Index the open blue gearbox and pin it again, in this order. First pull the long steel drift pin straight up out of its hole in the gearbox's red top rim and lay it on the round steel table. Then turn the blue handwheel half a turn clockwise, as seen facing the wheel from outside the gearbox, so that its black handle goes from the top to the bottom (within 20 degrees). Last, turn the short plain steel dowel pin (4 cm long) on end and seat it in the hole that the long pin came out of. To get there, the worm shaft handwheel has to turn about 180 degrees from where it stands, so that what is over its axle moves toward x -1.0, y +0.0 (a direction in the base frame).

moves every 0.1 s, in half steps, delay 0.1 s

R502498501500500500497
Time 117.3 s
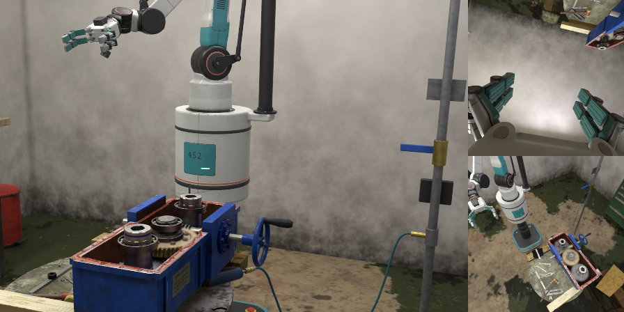C513 R384514695469532410594498466120e490426788

R510504498503496508500
R525512490510488522492
R544522480518478537500
R559530472526470549494
R565534469526468555500
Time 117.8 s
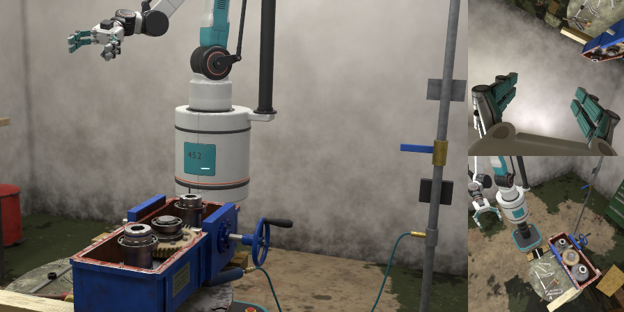C513 R390518692472535410595521479110e490426788

R566534467525464557495
R564534466525462557500
R564536466525462557495
R565534469522462557500
R566534470521460555495
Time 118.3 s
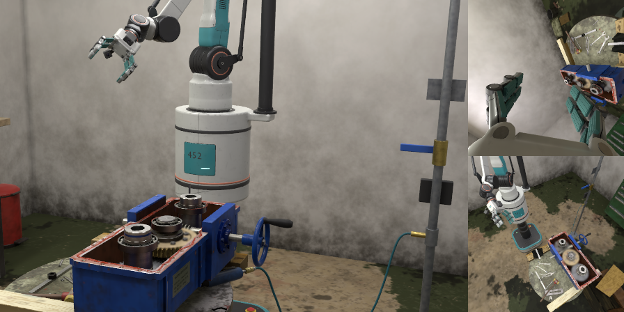C513 R408528682481544412569569520097e488426790

R565534469521458555500
R563534468518458556495
R562534469516456554500
R563534470518456553495
R563534470516454554500
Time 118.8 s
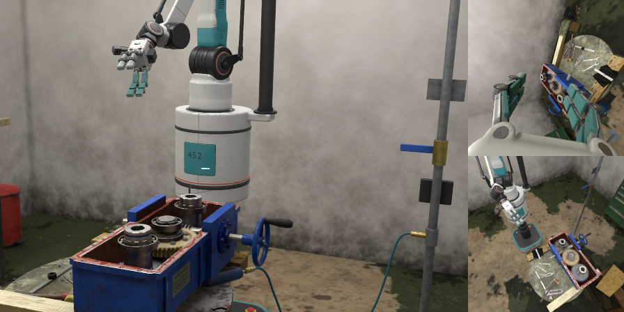C513 R426539672490552415511586551084e482425786

R565534469515454553495
R562534469513454552500
R562534469513452552495
R562534469512450550500
R562534469509450550495
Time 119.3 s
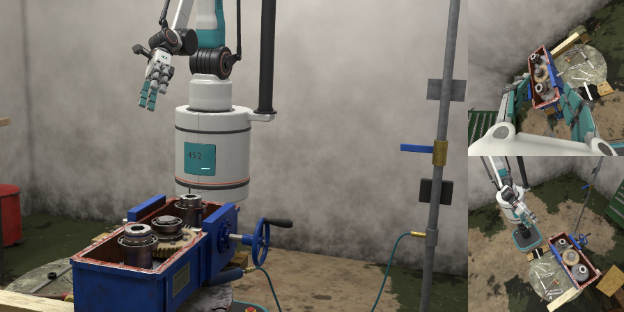C513 R444549663498560420446566551071e476425777

R562534469509450550500
R562534469509448550495
R563532470507446549500
R560532471507448546500
R555530474506452542497
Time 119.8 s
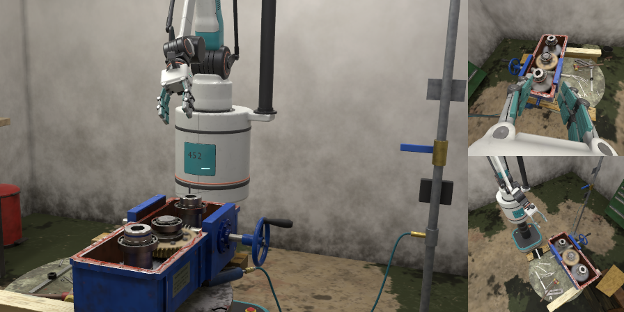C513 R461559653505567426405525516060e474428762

R544524477503460532496
R530514487501472523500
R518508495501482514500
R508502499502490507500
hold
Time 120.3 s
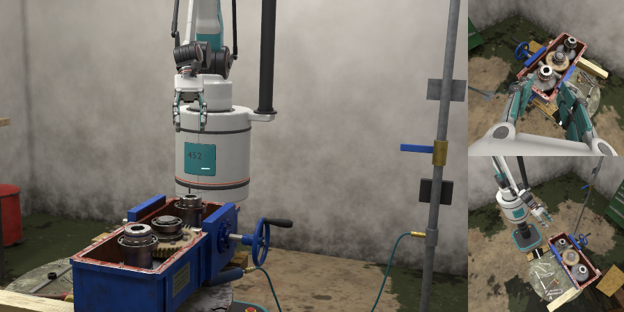C513 R470565648508570430401500488056e475430752

hold
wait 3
R497496503
R498494506
hold
hold
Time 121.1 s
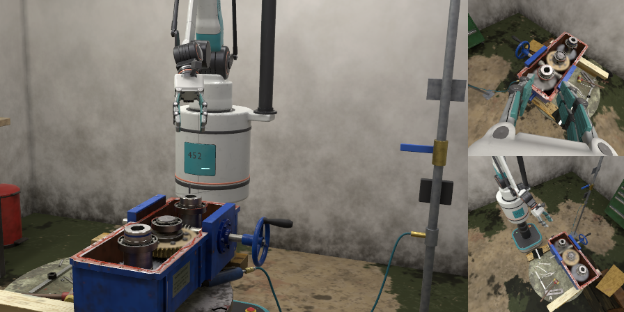C513 R470564648509571430401500488056e475430753

R499498502
hold
R499504502e500508497
R497516503e500520497
R497530503e500534497
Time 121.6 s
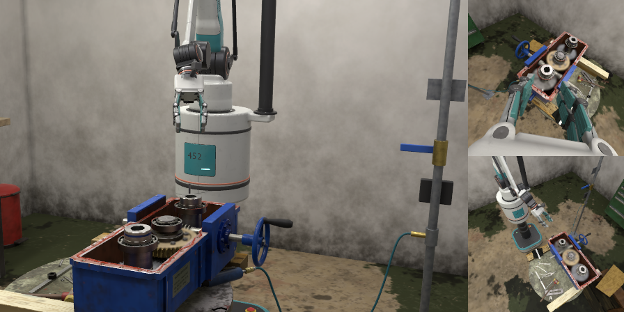C513 R470566648509571430401500488056e475431752

R500540503e500542494
R500548503e497548482
R499548502e498548487
R499542502e498544496
R499536504e498540499
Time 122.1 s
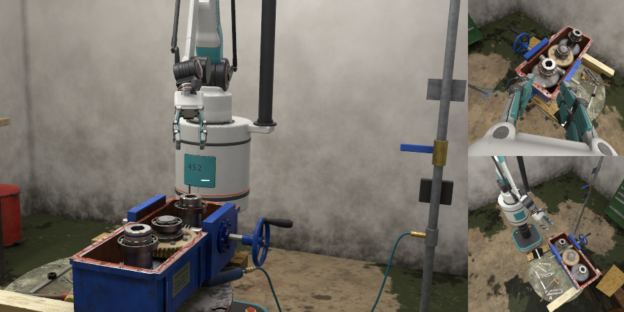C513 R470578648509571430401500488056e474442750

R499536504e500540500
R497536503e500540500
R499534502e500540500
R499538502e500542497
R500538503e498542496
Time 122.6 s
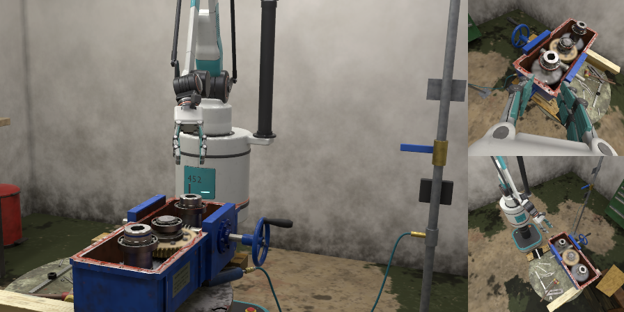C513 R470589648509571430401500488056e474453750

R499538502e500542497
R499536504e500540503
R497526503e502536510
R499514502e502524515
Re500510506
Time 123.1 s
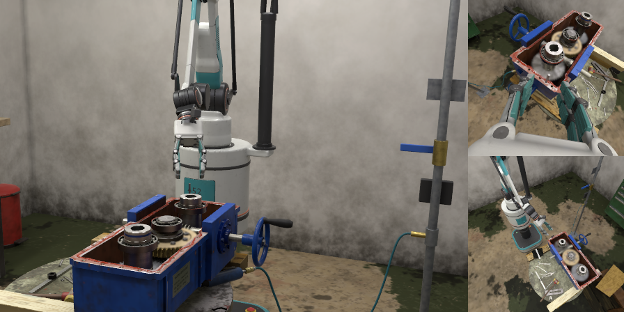C513 R470599648509571430401500488056e474464752

hold
hold
hold
hold
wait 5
R498508496500500500487
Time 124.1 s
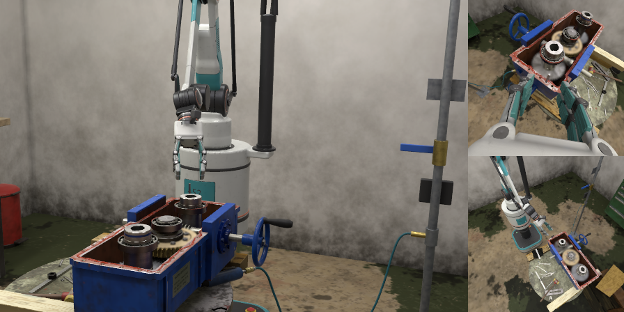C513 R470599648509571430401500488056e475465752

R498520487500500500469
R499532477
R498534475500500500467
R499526480
R499516489
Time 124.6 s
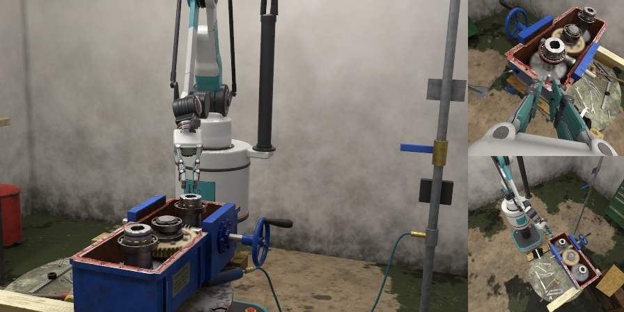C513 R470606643509571430401500488019e473469741

R501508496
R500502497
hold
R499498502
R499498504499500502481
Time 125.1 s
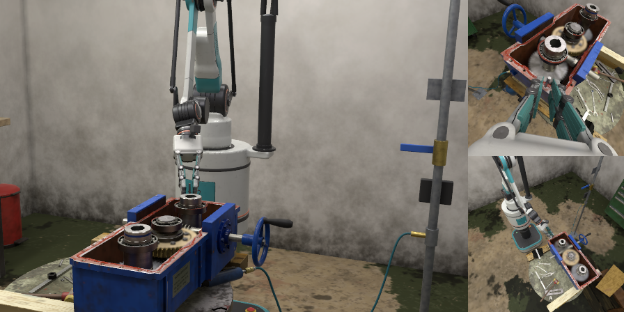C513 R470609641509571430401500488019e473471737

hold
hold
hold
hold
hold
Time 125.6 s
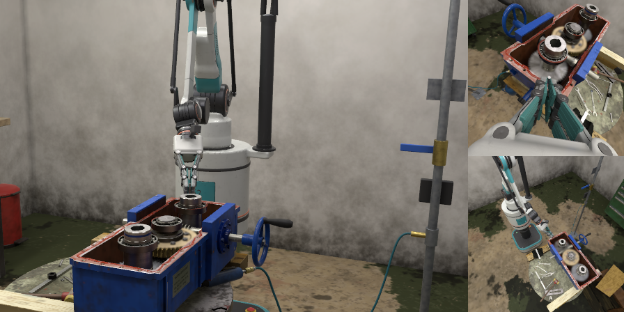C513 R470609641508571430401499488005e473472737

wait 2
R499492502
R499486502
R500480503
R500474503
R499470502498500499500
R497470503
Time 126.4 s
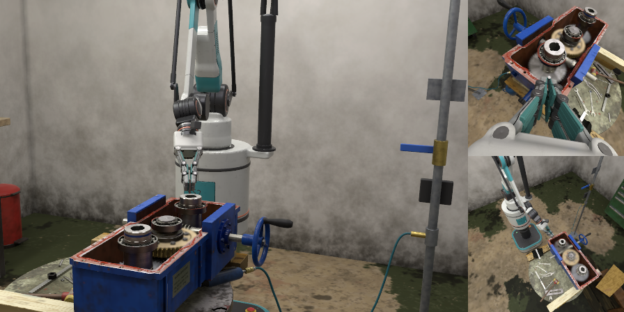C513 R470605641508571430401499488005e473469741

R497476503
R499484502
hold
hold
hold
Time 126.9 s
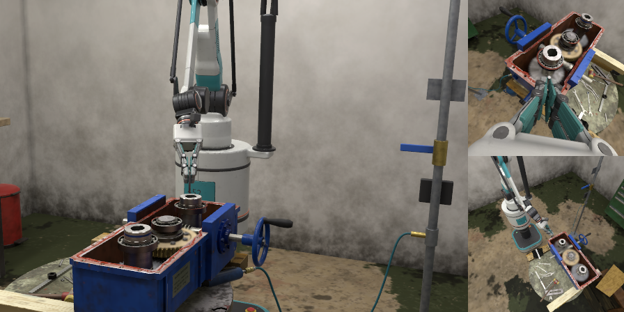C513 R470601641509570430401500488005e474467747

R479494508503510487500
R456492514505522473500
R434494511507532458500
R424500505510540450500
R419506495512544447500
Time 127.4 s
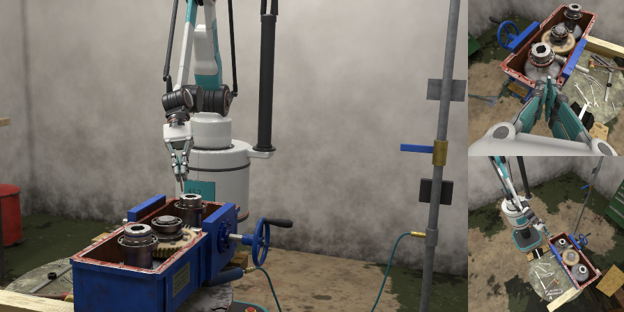C513 R462600643512571431402519503005e470467748

R423512488512546447500
R426516481515546447500
R428518476517544448500
R430522470517544448500
R431526466518546449500
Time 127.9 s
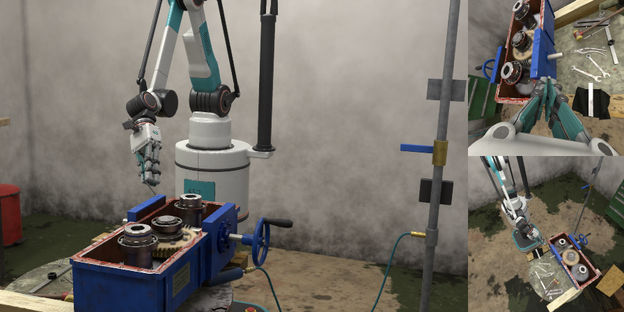C513 R441604638520572433434560545005e458472741

R432528462521546449500
R437528460521546449500
R438532459522546450500
R443536458522546450500
R449540458524546452500
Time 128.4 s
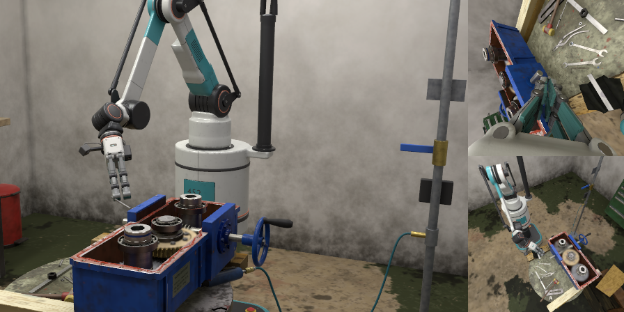C513 R422613628527573437494567574005e445483729

R455544458525546453500
R466552457525546453500
R479560457525546453500
R500576457527546454500
R520590459529544458500
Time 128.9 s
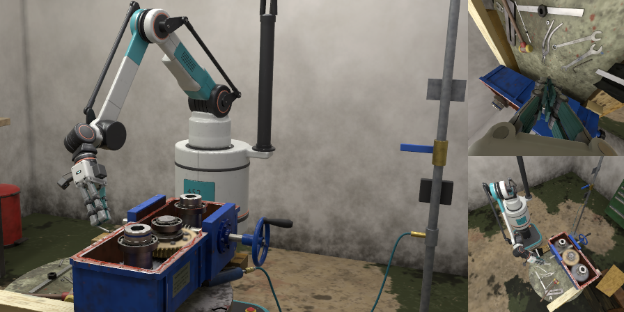C513 R411627615535573441553536576005e433500716

R528592466525536466500
R524582476518528476500
R515564486512518484500
R508550494508510491500
R504534498
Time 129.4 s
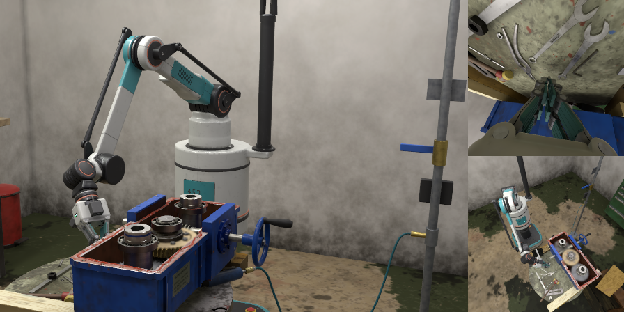C513 R417651606539573444580503559005e430520704

R503520500500502500500
R500510500
R499504502500500500510
R500500503500500500509
hold
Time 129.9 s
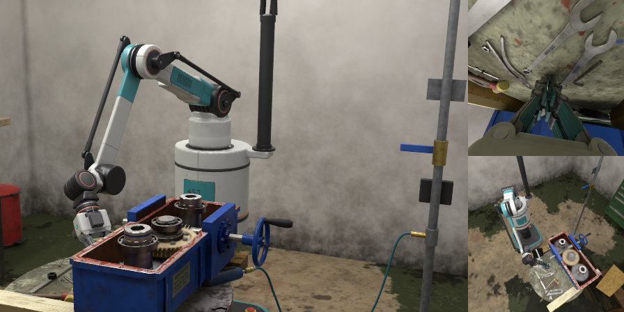C513 R417657606539574444582500558005e430525701

hold
R500496500
hold
hold
hold
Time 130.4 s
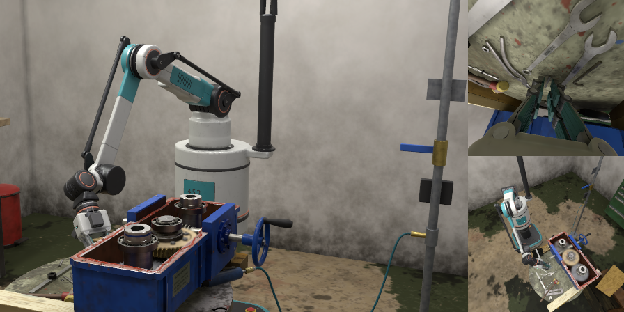C513 R417657606539574444582500557015e430525701

hold
hold
R502496501
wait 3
R495468506500500500503
R488436514499500502506
R484404521496502505500
R486384525493502508506
R493374526491502511500
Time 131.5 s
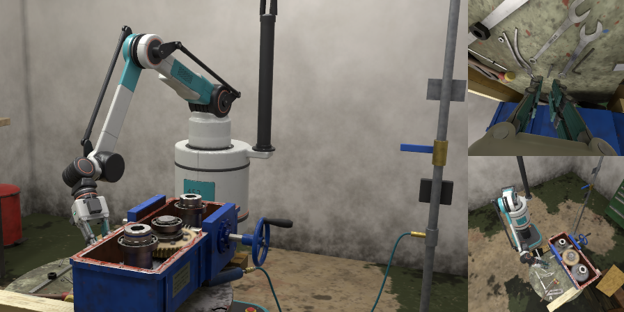C513 R415645608537574443582502557021e431514706

R497372524489504512500
R502374525490506515500
R509374524487506518506
R531378516489506522500
R554386508490504526503
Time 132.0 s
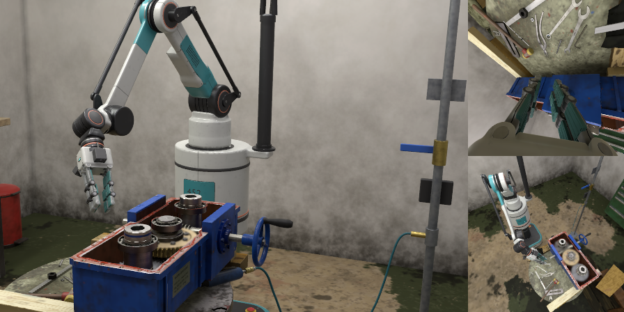C513 R414611615525572436583518553030e442487725

R578404496492502530500
R597420487494500532503
R610438477496498531500
R616452471499496528503
R618466468502494528500
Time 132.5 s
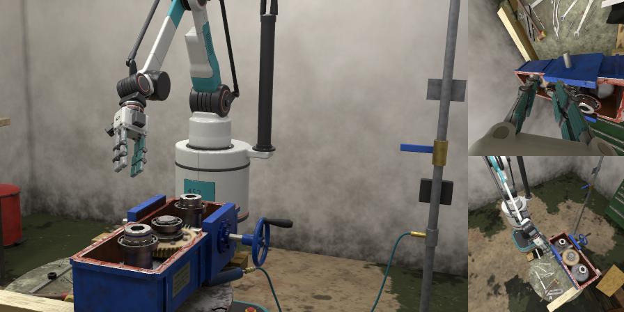C513 R436587613504573432575543550037e465470742

R618474468503494527503
R620480467506494524500
R618486465507492522500
R618490465507492522500
R618492465508492521505
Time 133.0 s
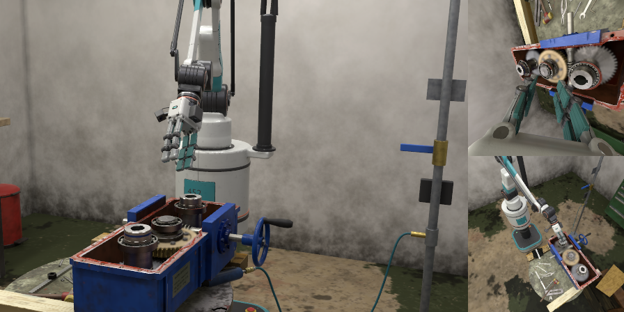C513 R469581603489576436559557557043e479469742

R620494464510492519500
R618500463510492519500
R617506464511492518500
R617512464512490516503
R614526464514490512500
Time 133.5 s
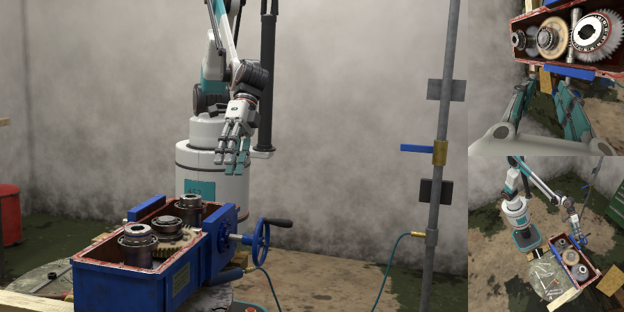C513 R502581592478579442543561567048e492476731

R608540462515490510500
R594560460513490509500
R577576458512492505494
R550578461509494502500
R526572464504496501491
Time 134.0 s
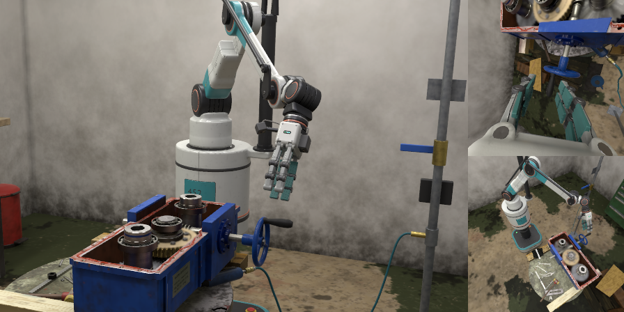C513 R530595581474583451531555577051e507493713

R508558473503496500500
R497544479
R494528489
R494514495500500500475
R496502499
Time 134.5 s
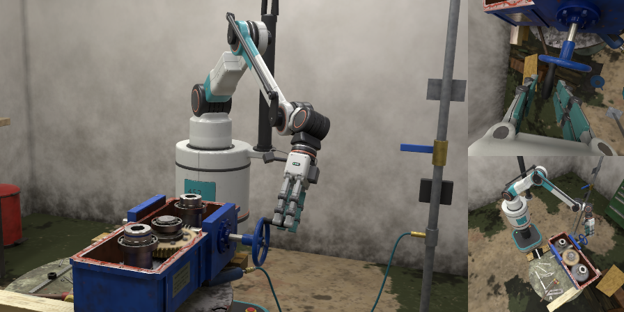C513 R533611573475585453528553580042e511506703

hold
R499496502
hold
R499496502498500499497
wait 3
R501496511497500500500
R506498521494500500500
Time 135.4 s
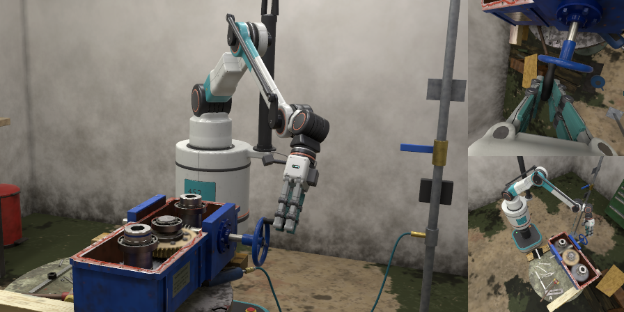C513 R533612572475584453529553580019e511507703

R509504535493500502500
R513512543492500503500
R514522542492500503500
R512528537493502502500
R510532531493500502508
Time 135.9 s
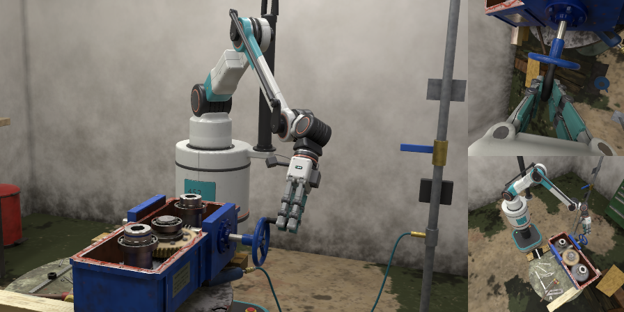C513 R535615580473580446527560575019e513503706

R507536525492500503506
R505540518492500503508
R502542510492500503506
R499544502493500502500
R497542495492500503500
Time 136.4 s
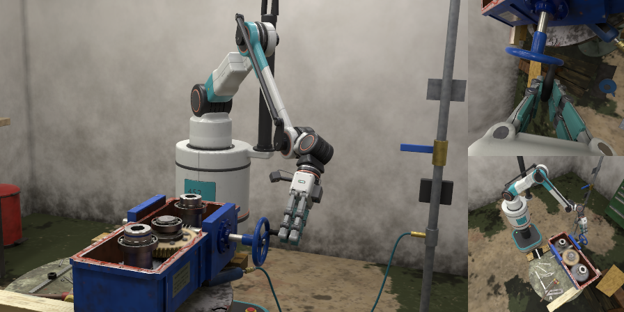C513 R537625585470573439525568570019e517507705

R495538488492500503500
R493536481490500502500
R488532474490500502508
R488526468492500503500
R485516463493500502506
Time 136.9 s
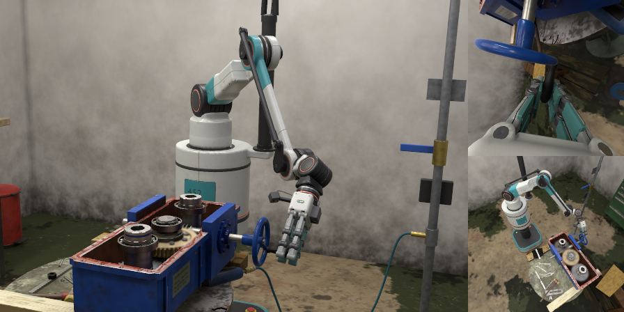C513 R536637581467566433522575563019e520518700

R486508461490498502500
R487498467490498502508
R490490475493500502500
R495486488497500500507
R497484497
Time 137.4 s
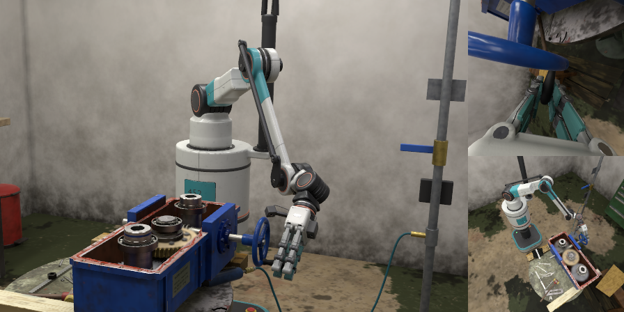C513 R533641572466561428521579557019e519526695

hold
R499494504500500500500
hold
hold
R499494502
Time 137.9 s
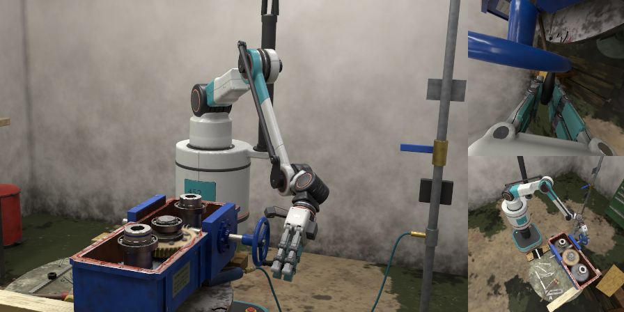C513 R533641572466561428521579557019e519526695

hold
R499494502500500500524
hold
hold
hold
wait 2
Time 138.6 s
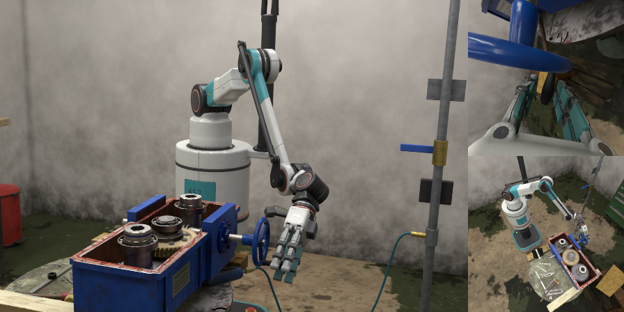C513 R532641572466561428521579557043e519526695

R502490510
R512470526
R519446546502498501500
R518418558505496504500
R511394563509492508497
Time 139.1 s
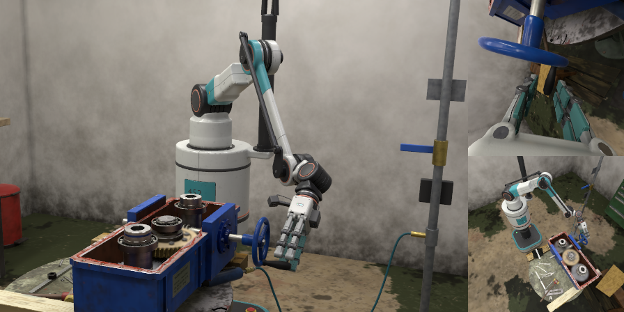C513 R535633578466561429520579558043e520520699

R496382555512488511500
R479380545514486512494
R458382535517484515500
R438392531520480517500
R416410532521476518500
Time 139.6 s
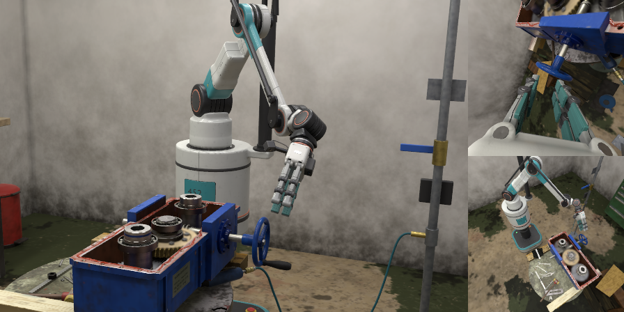C513 R530602592468567433503571570037e513492716

R397430535520474520496
R385448534520474520500
R379462535520474520500
R376472532518474521500
R375480534518474521496
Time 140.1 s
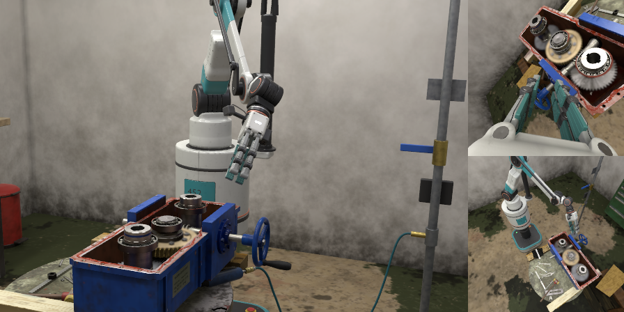C513 R501587601471574440472554580033e495476731

R375486534518474519500
R373490532518474519500
R373494532518474519500
R373498532518472519496
R373502532517472517500
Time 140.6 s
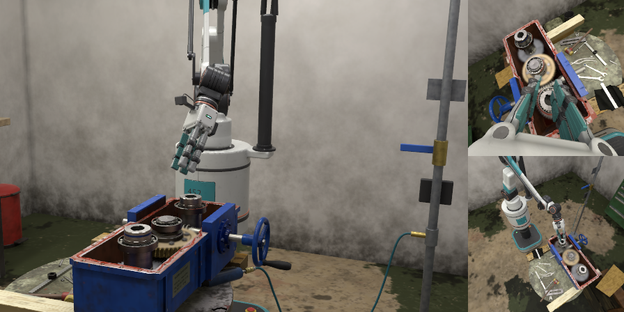C513 R466585609472579446444532576026e482470739

R373508532520472517500
R374514531521470516500
R377520528521468516497
R377528528522468514500
R378538526523468513500
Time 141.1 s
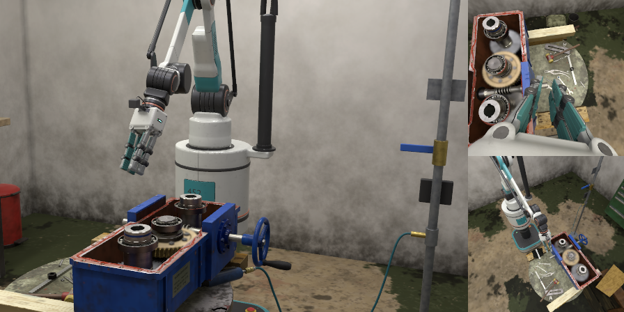C513 R432590617475585454420510560022e471470740

R384548523525466511500
R391560521527464508500
R400574516529464507500
R410586511529464504500
R420596509528466501500
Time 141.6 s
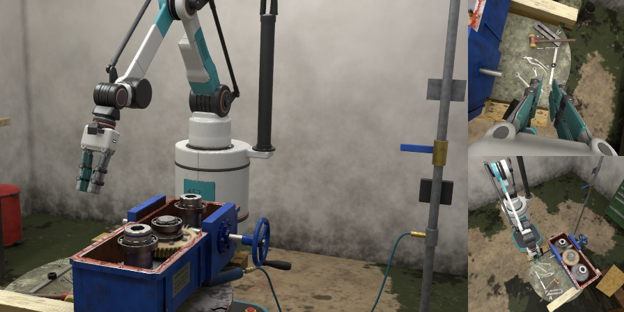C513 R401608622482593469405492530022e455479729

R430602507528466498500
R439608505528468493500
R451608502526470491500
R465598501522476493500
R479582500518482492500
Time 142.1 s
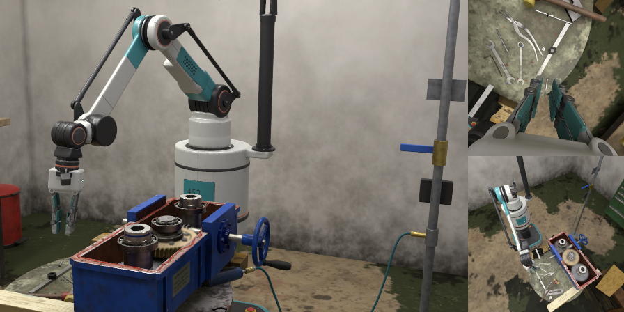C513 R384637623494599490400494497022e437503711

R490560499514488493500
R496542499510492495500
R498524499505496497500
R498510499
R500502500
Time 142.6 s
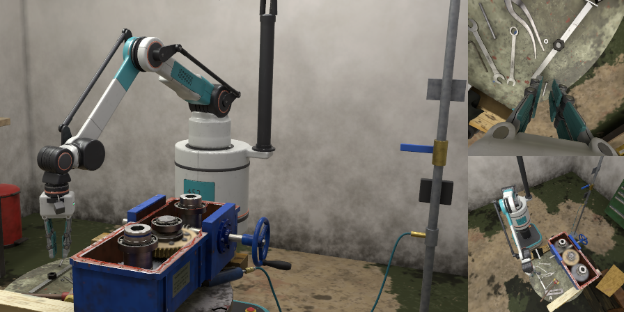C513 R382651623500600500401500488022e431519704

R502498501500500500500
hold
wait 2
R500504500500508500493
R498514499500514500500
R497526497500518500500
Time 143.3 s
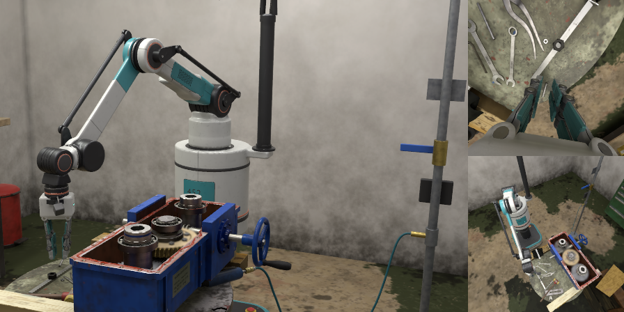C513 R382652622500600500400500491022e430521703

R496532499500520500500
R497526500500514500500
R500516500500506500500
R502508501
R502504501
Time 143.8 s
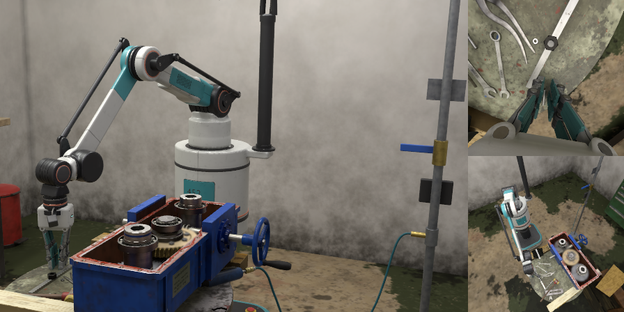C513 R381660622500600500400500504015e429527701

R502502501
R502504501500500500486
hold
hold
hold
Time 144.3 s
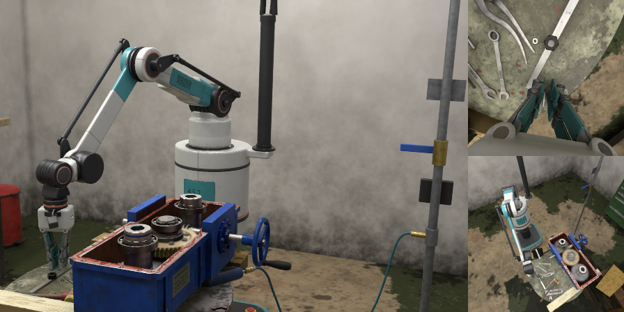C513 R381660622500600500400500504010e429527701

hold
hold
R502492501
R502480501
R500464503
R500456503
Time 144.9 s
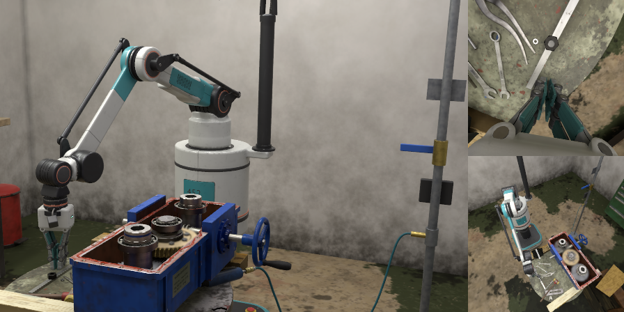C513 R381659622500600500400500504006e429526701

R500460503
R502468501
R500480500
hold
hold
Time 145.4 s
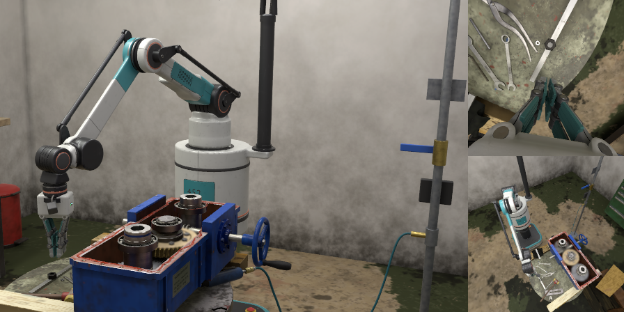C513 R381650622500600500400500504006e430520703

hold
R509470508497490492500
R517440515495480485500
R531412522491470476500
R545398524488460468500
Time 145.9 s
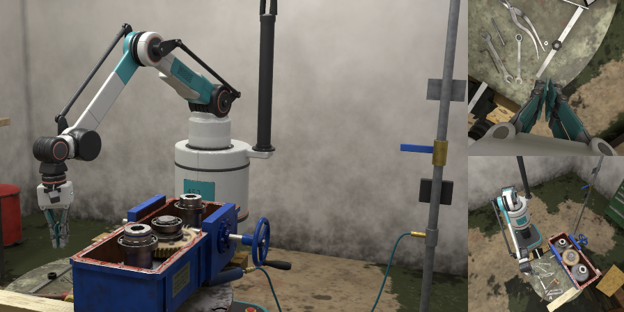C513 R383642624508600498401508493006e430515706

R560398526484456464500
R573404527481456464500
R585416527478458465500
R595424525475460465500
R604434525474462466500
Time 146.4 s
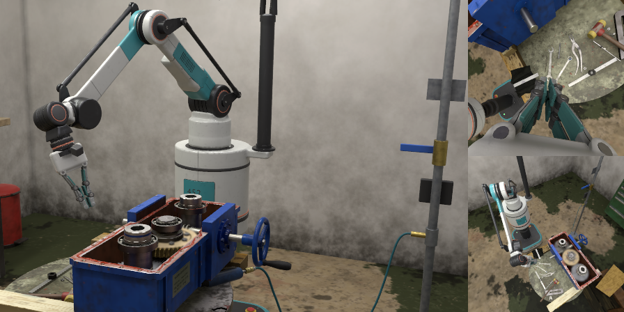C513 R402617630541591490418532452006e433499717

R612442524471462466500
R616450522467464468500
R616456522465466470500
R619460519464468468500
R620464515461470468500
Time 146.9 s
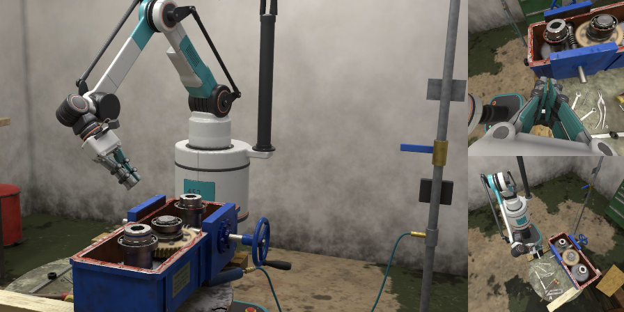C513 R433603636569571484450531419006e440489724

R620472509460472470500
R615484503457474470500
R599502494460478473500
R581516489469484478500
R560522489479490484500
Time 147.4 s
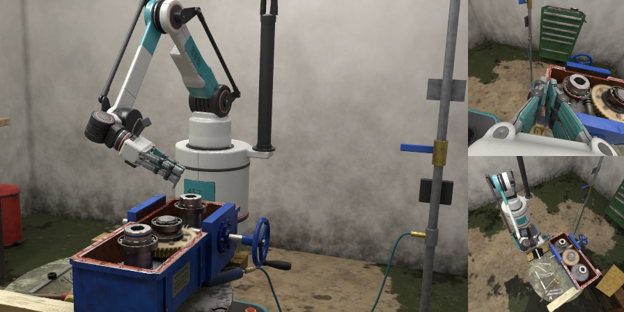C513 R463599636588544481476507403006e445490720

R542524494487494491500
R525518498
R511510499
R503504500
hold
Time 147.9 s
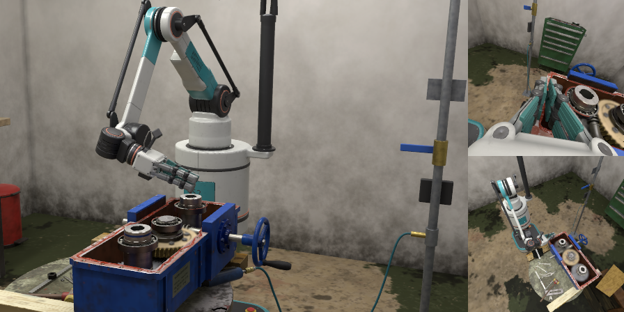C513 R471604635591538481480500402006e445496713

hold
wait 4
R500502503
R500506503
R499506502
R500502503
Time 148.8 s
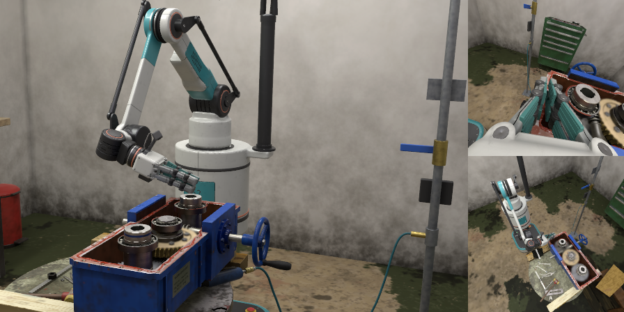C513 R471606635591538481479500402006e445497712

hold
R503500503498500499500
R502500501498500496500
R500500503498500490500
R495500503496500480500
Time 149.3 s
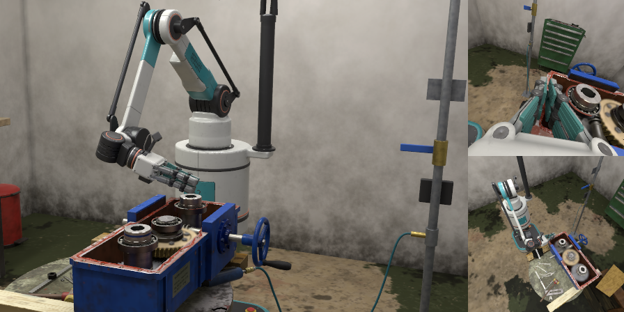C513 R471606635592535481479500402006e445498711

R492500503494500471500
R489502504494500468500
R489502504492500469500
R490504505493500472500
R492504503494500479500
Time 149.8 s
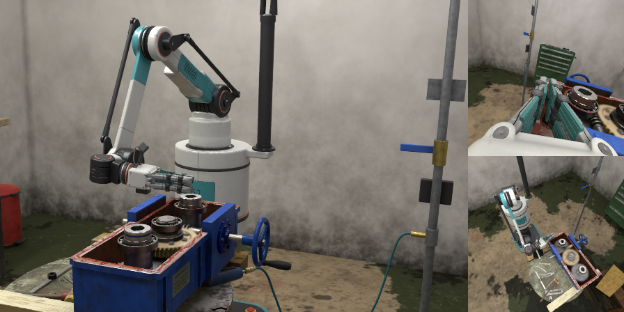C513 R468607635598508479479500402006e437511705

R495504503496500486500
R497504503498500493500
R499502502498500496500
hold
hold
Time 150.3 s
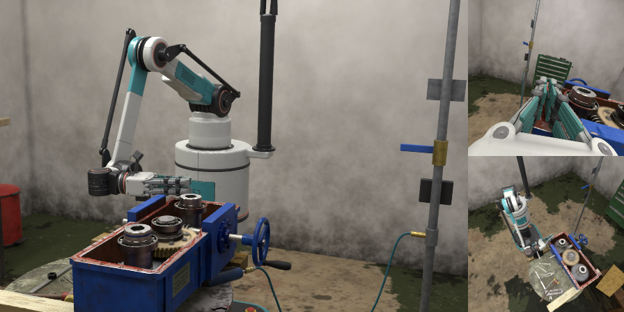C513 R467608636598497479479500402006e434519701

R500502503
R500506503500500503500
R500510503
R499514502
R499516502
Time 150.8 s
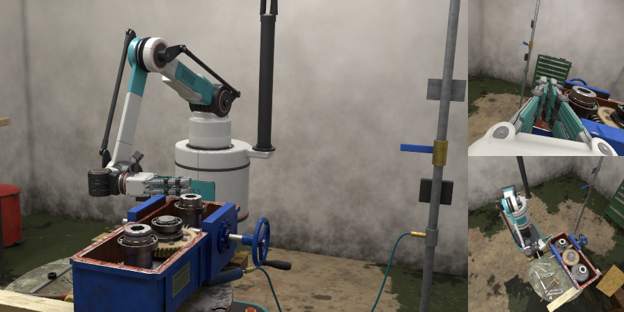C513 R467608636598497479479499402006e434520701

R499514502
R499504502
hold
hold
R500498503500500500500
hold
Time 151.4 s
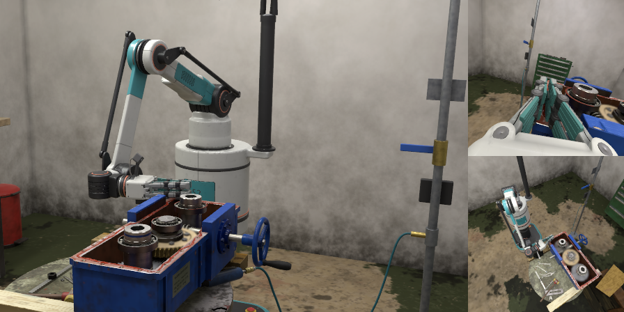C513 R467610636598498479479500402006e434521701

hold
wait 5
R500496503500500500510
hold
hold
hold
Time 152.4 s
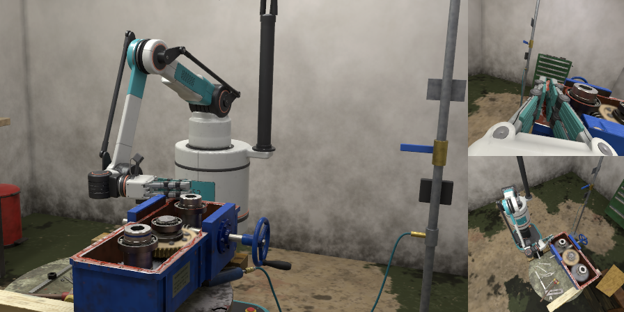C513 R467610636598498479479500402015e434521701

R496498502500500503503
R486494504502500507500
R472488507502500513506
R461476511504500522500
R453466512506500532509
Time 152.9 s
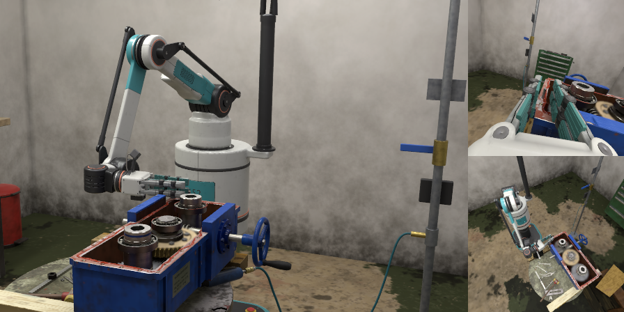C513 R463609636598505479479500402026e433518703

R448458513508500539500
R446452513508500542509
R447450512509500545500
R451452513509500545505
R461460511507500538500
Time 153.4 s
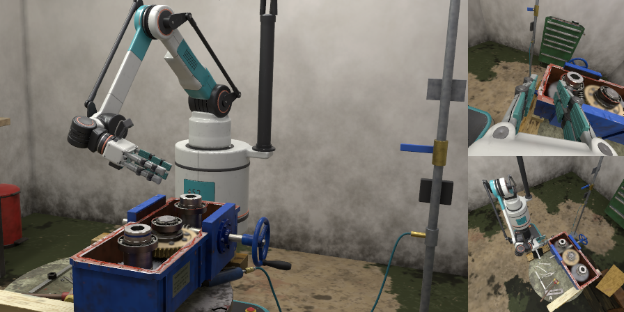C513 R448597639588543482480500402046e437495719

R472468507506502529500
R482478503504502520500
R490486502501500511500
R496492502500500506500
R500496503500500500503
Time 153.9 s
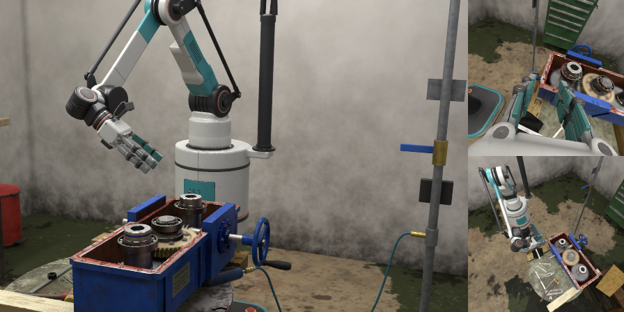C513 R442591641577561484480500402049e444483729

R500498503500500500500
hold
hold
hold
R502498501
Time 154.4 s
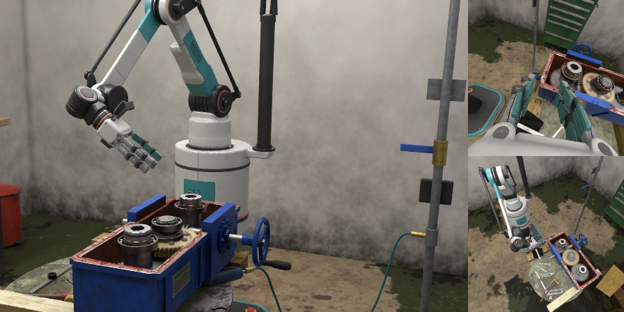C513 R442591641577562484480500402052e444483729

hold
hold
hold
hold
hold
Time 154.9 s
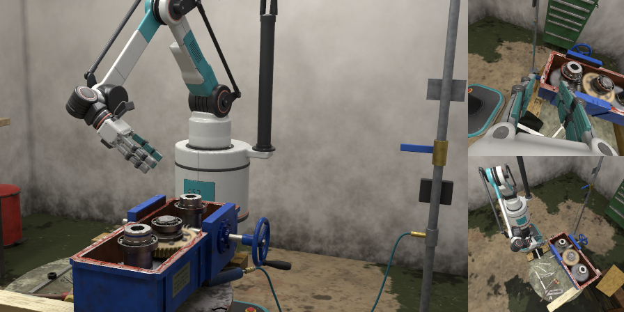C513 R442591641577562484480500402052e444483729

done
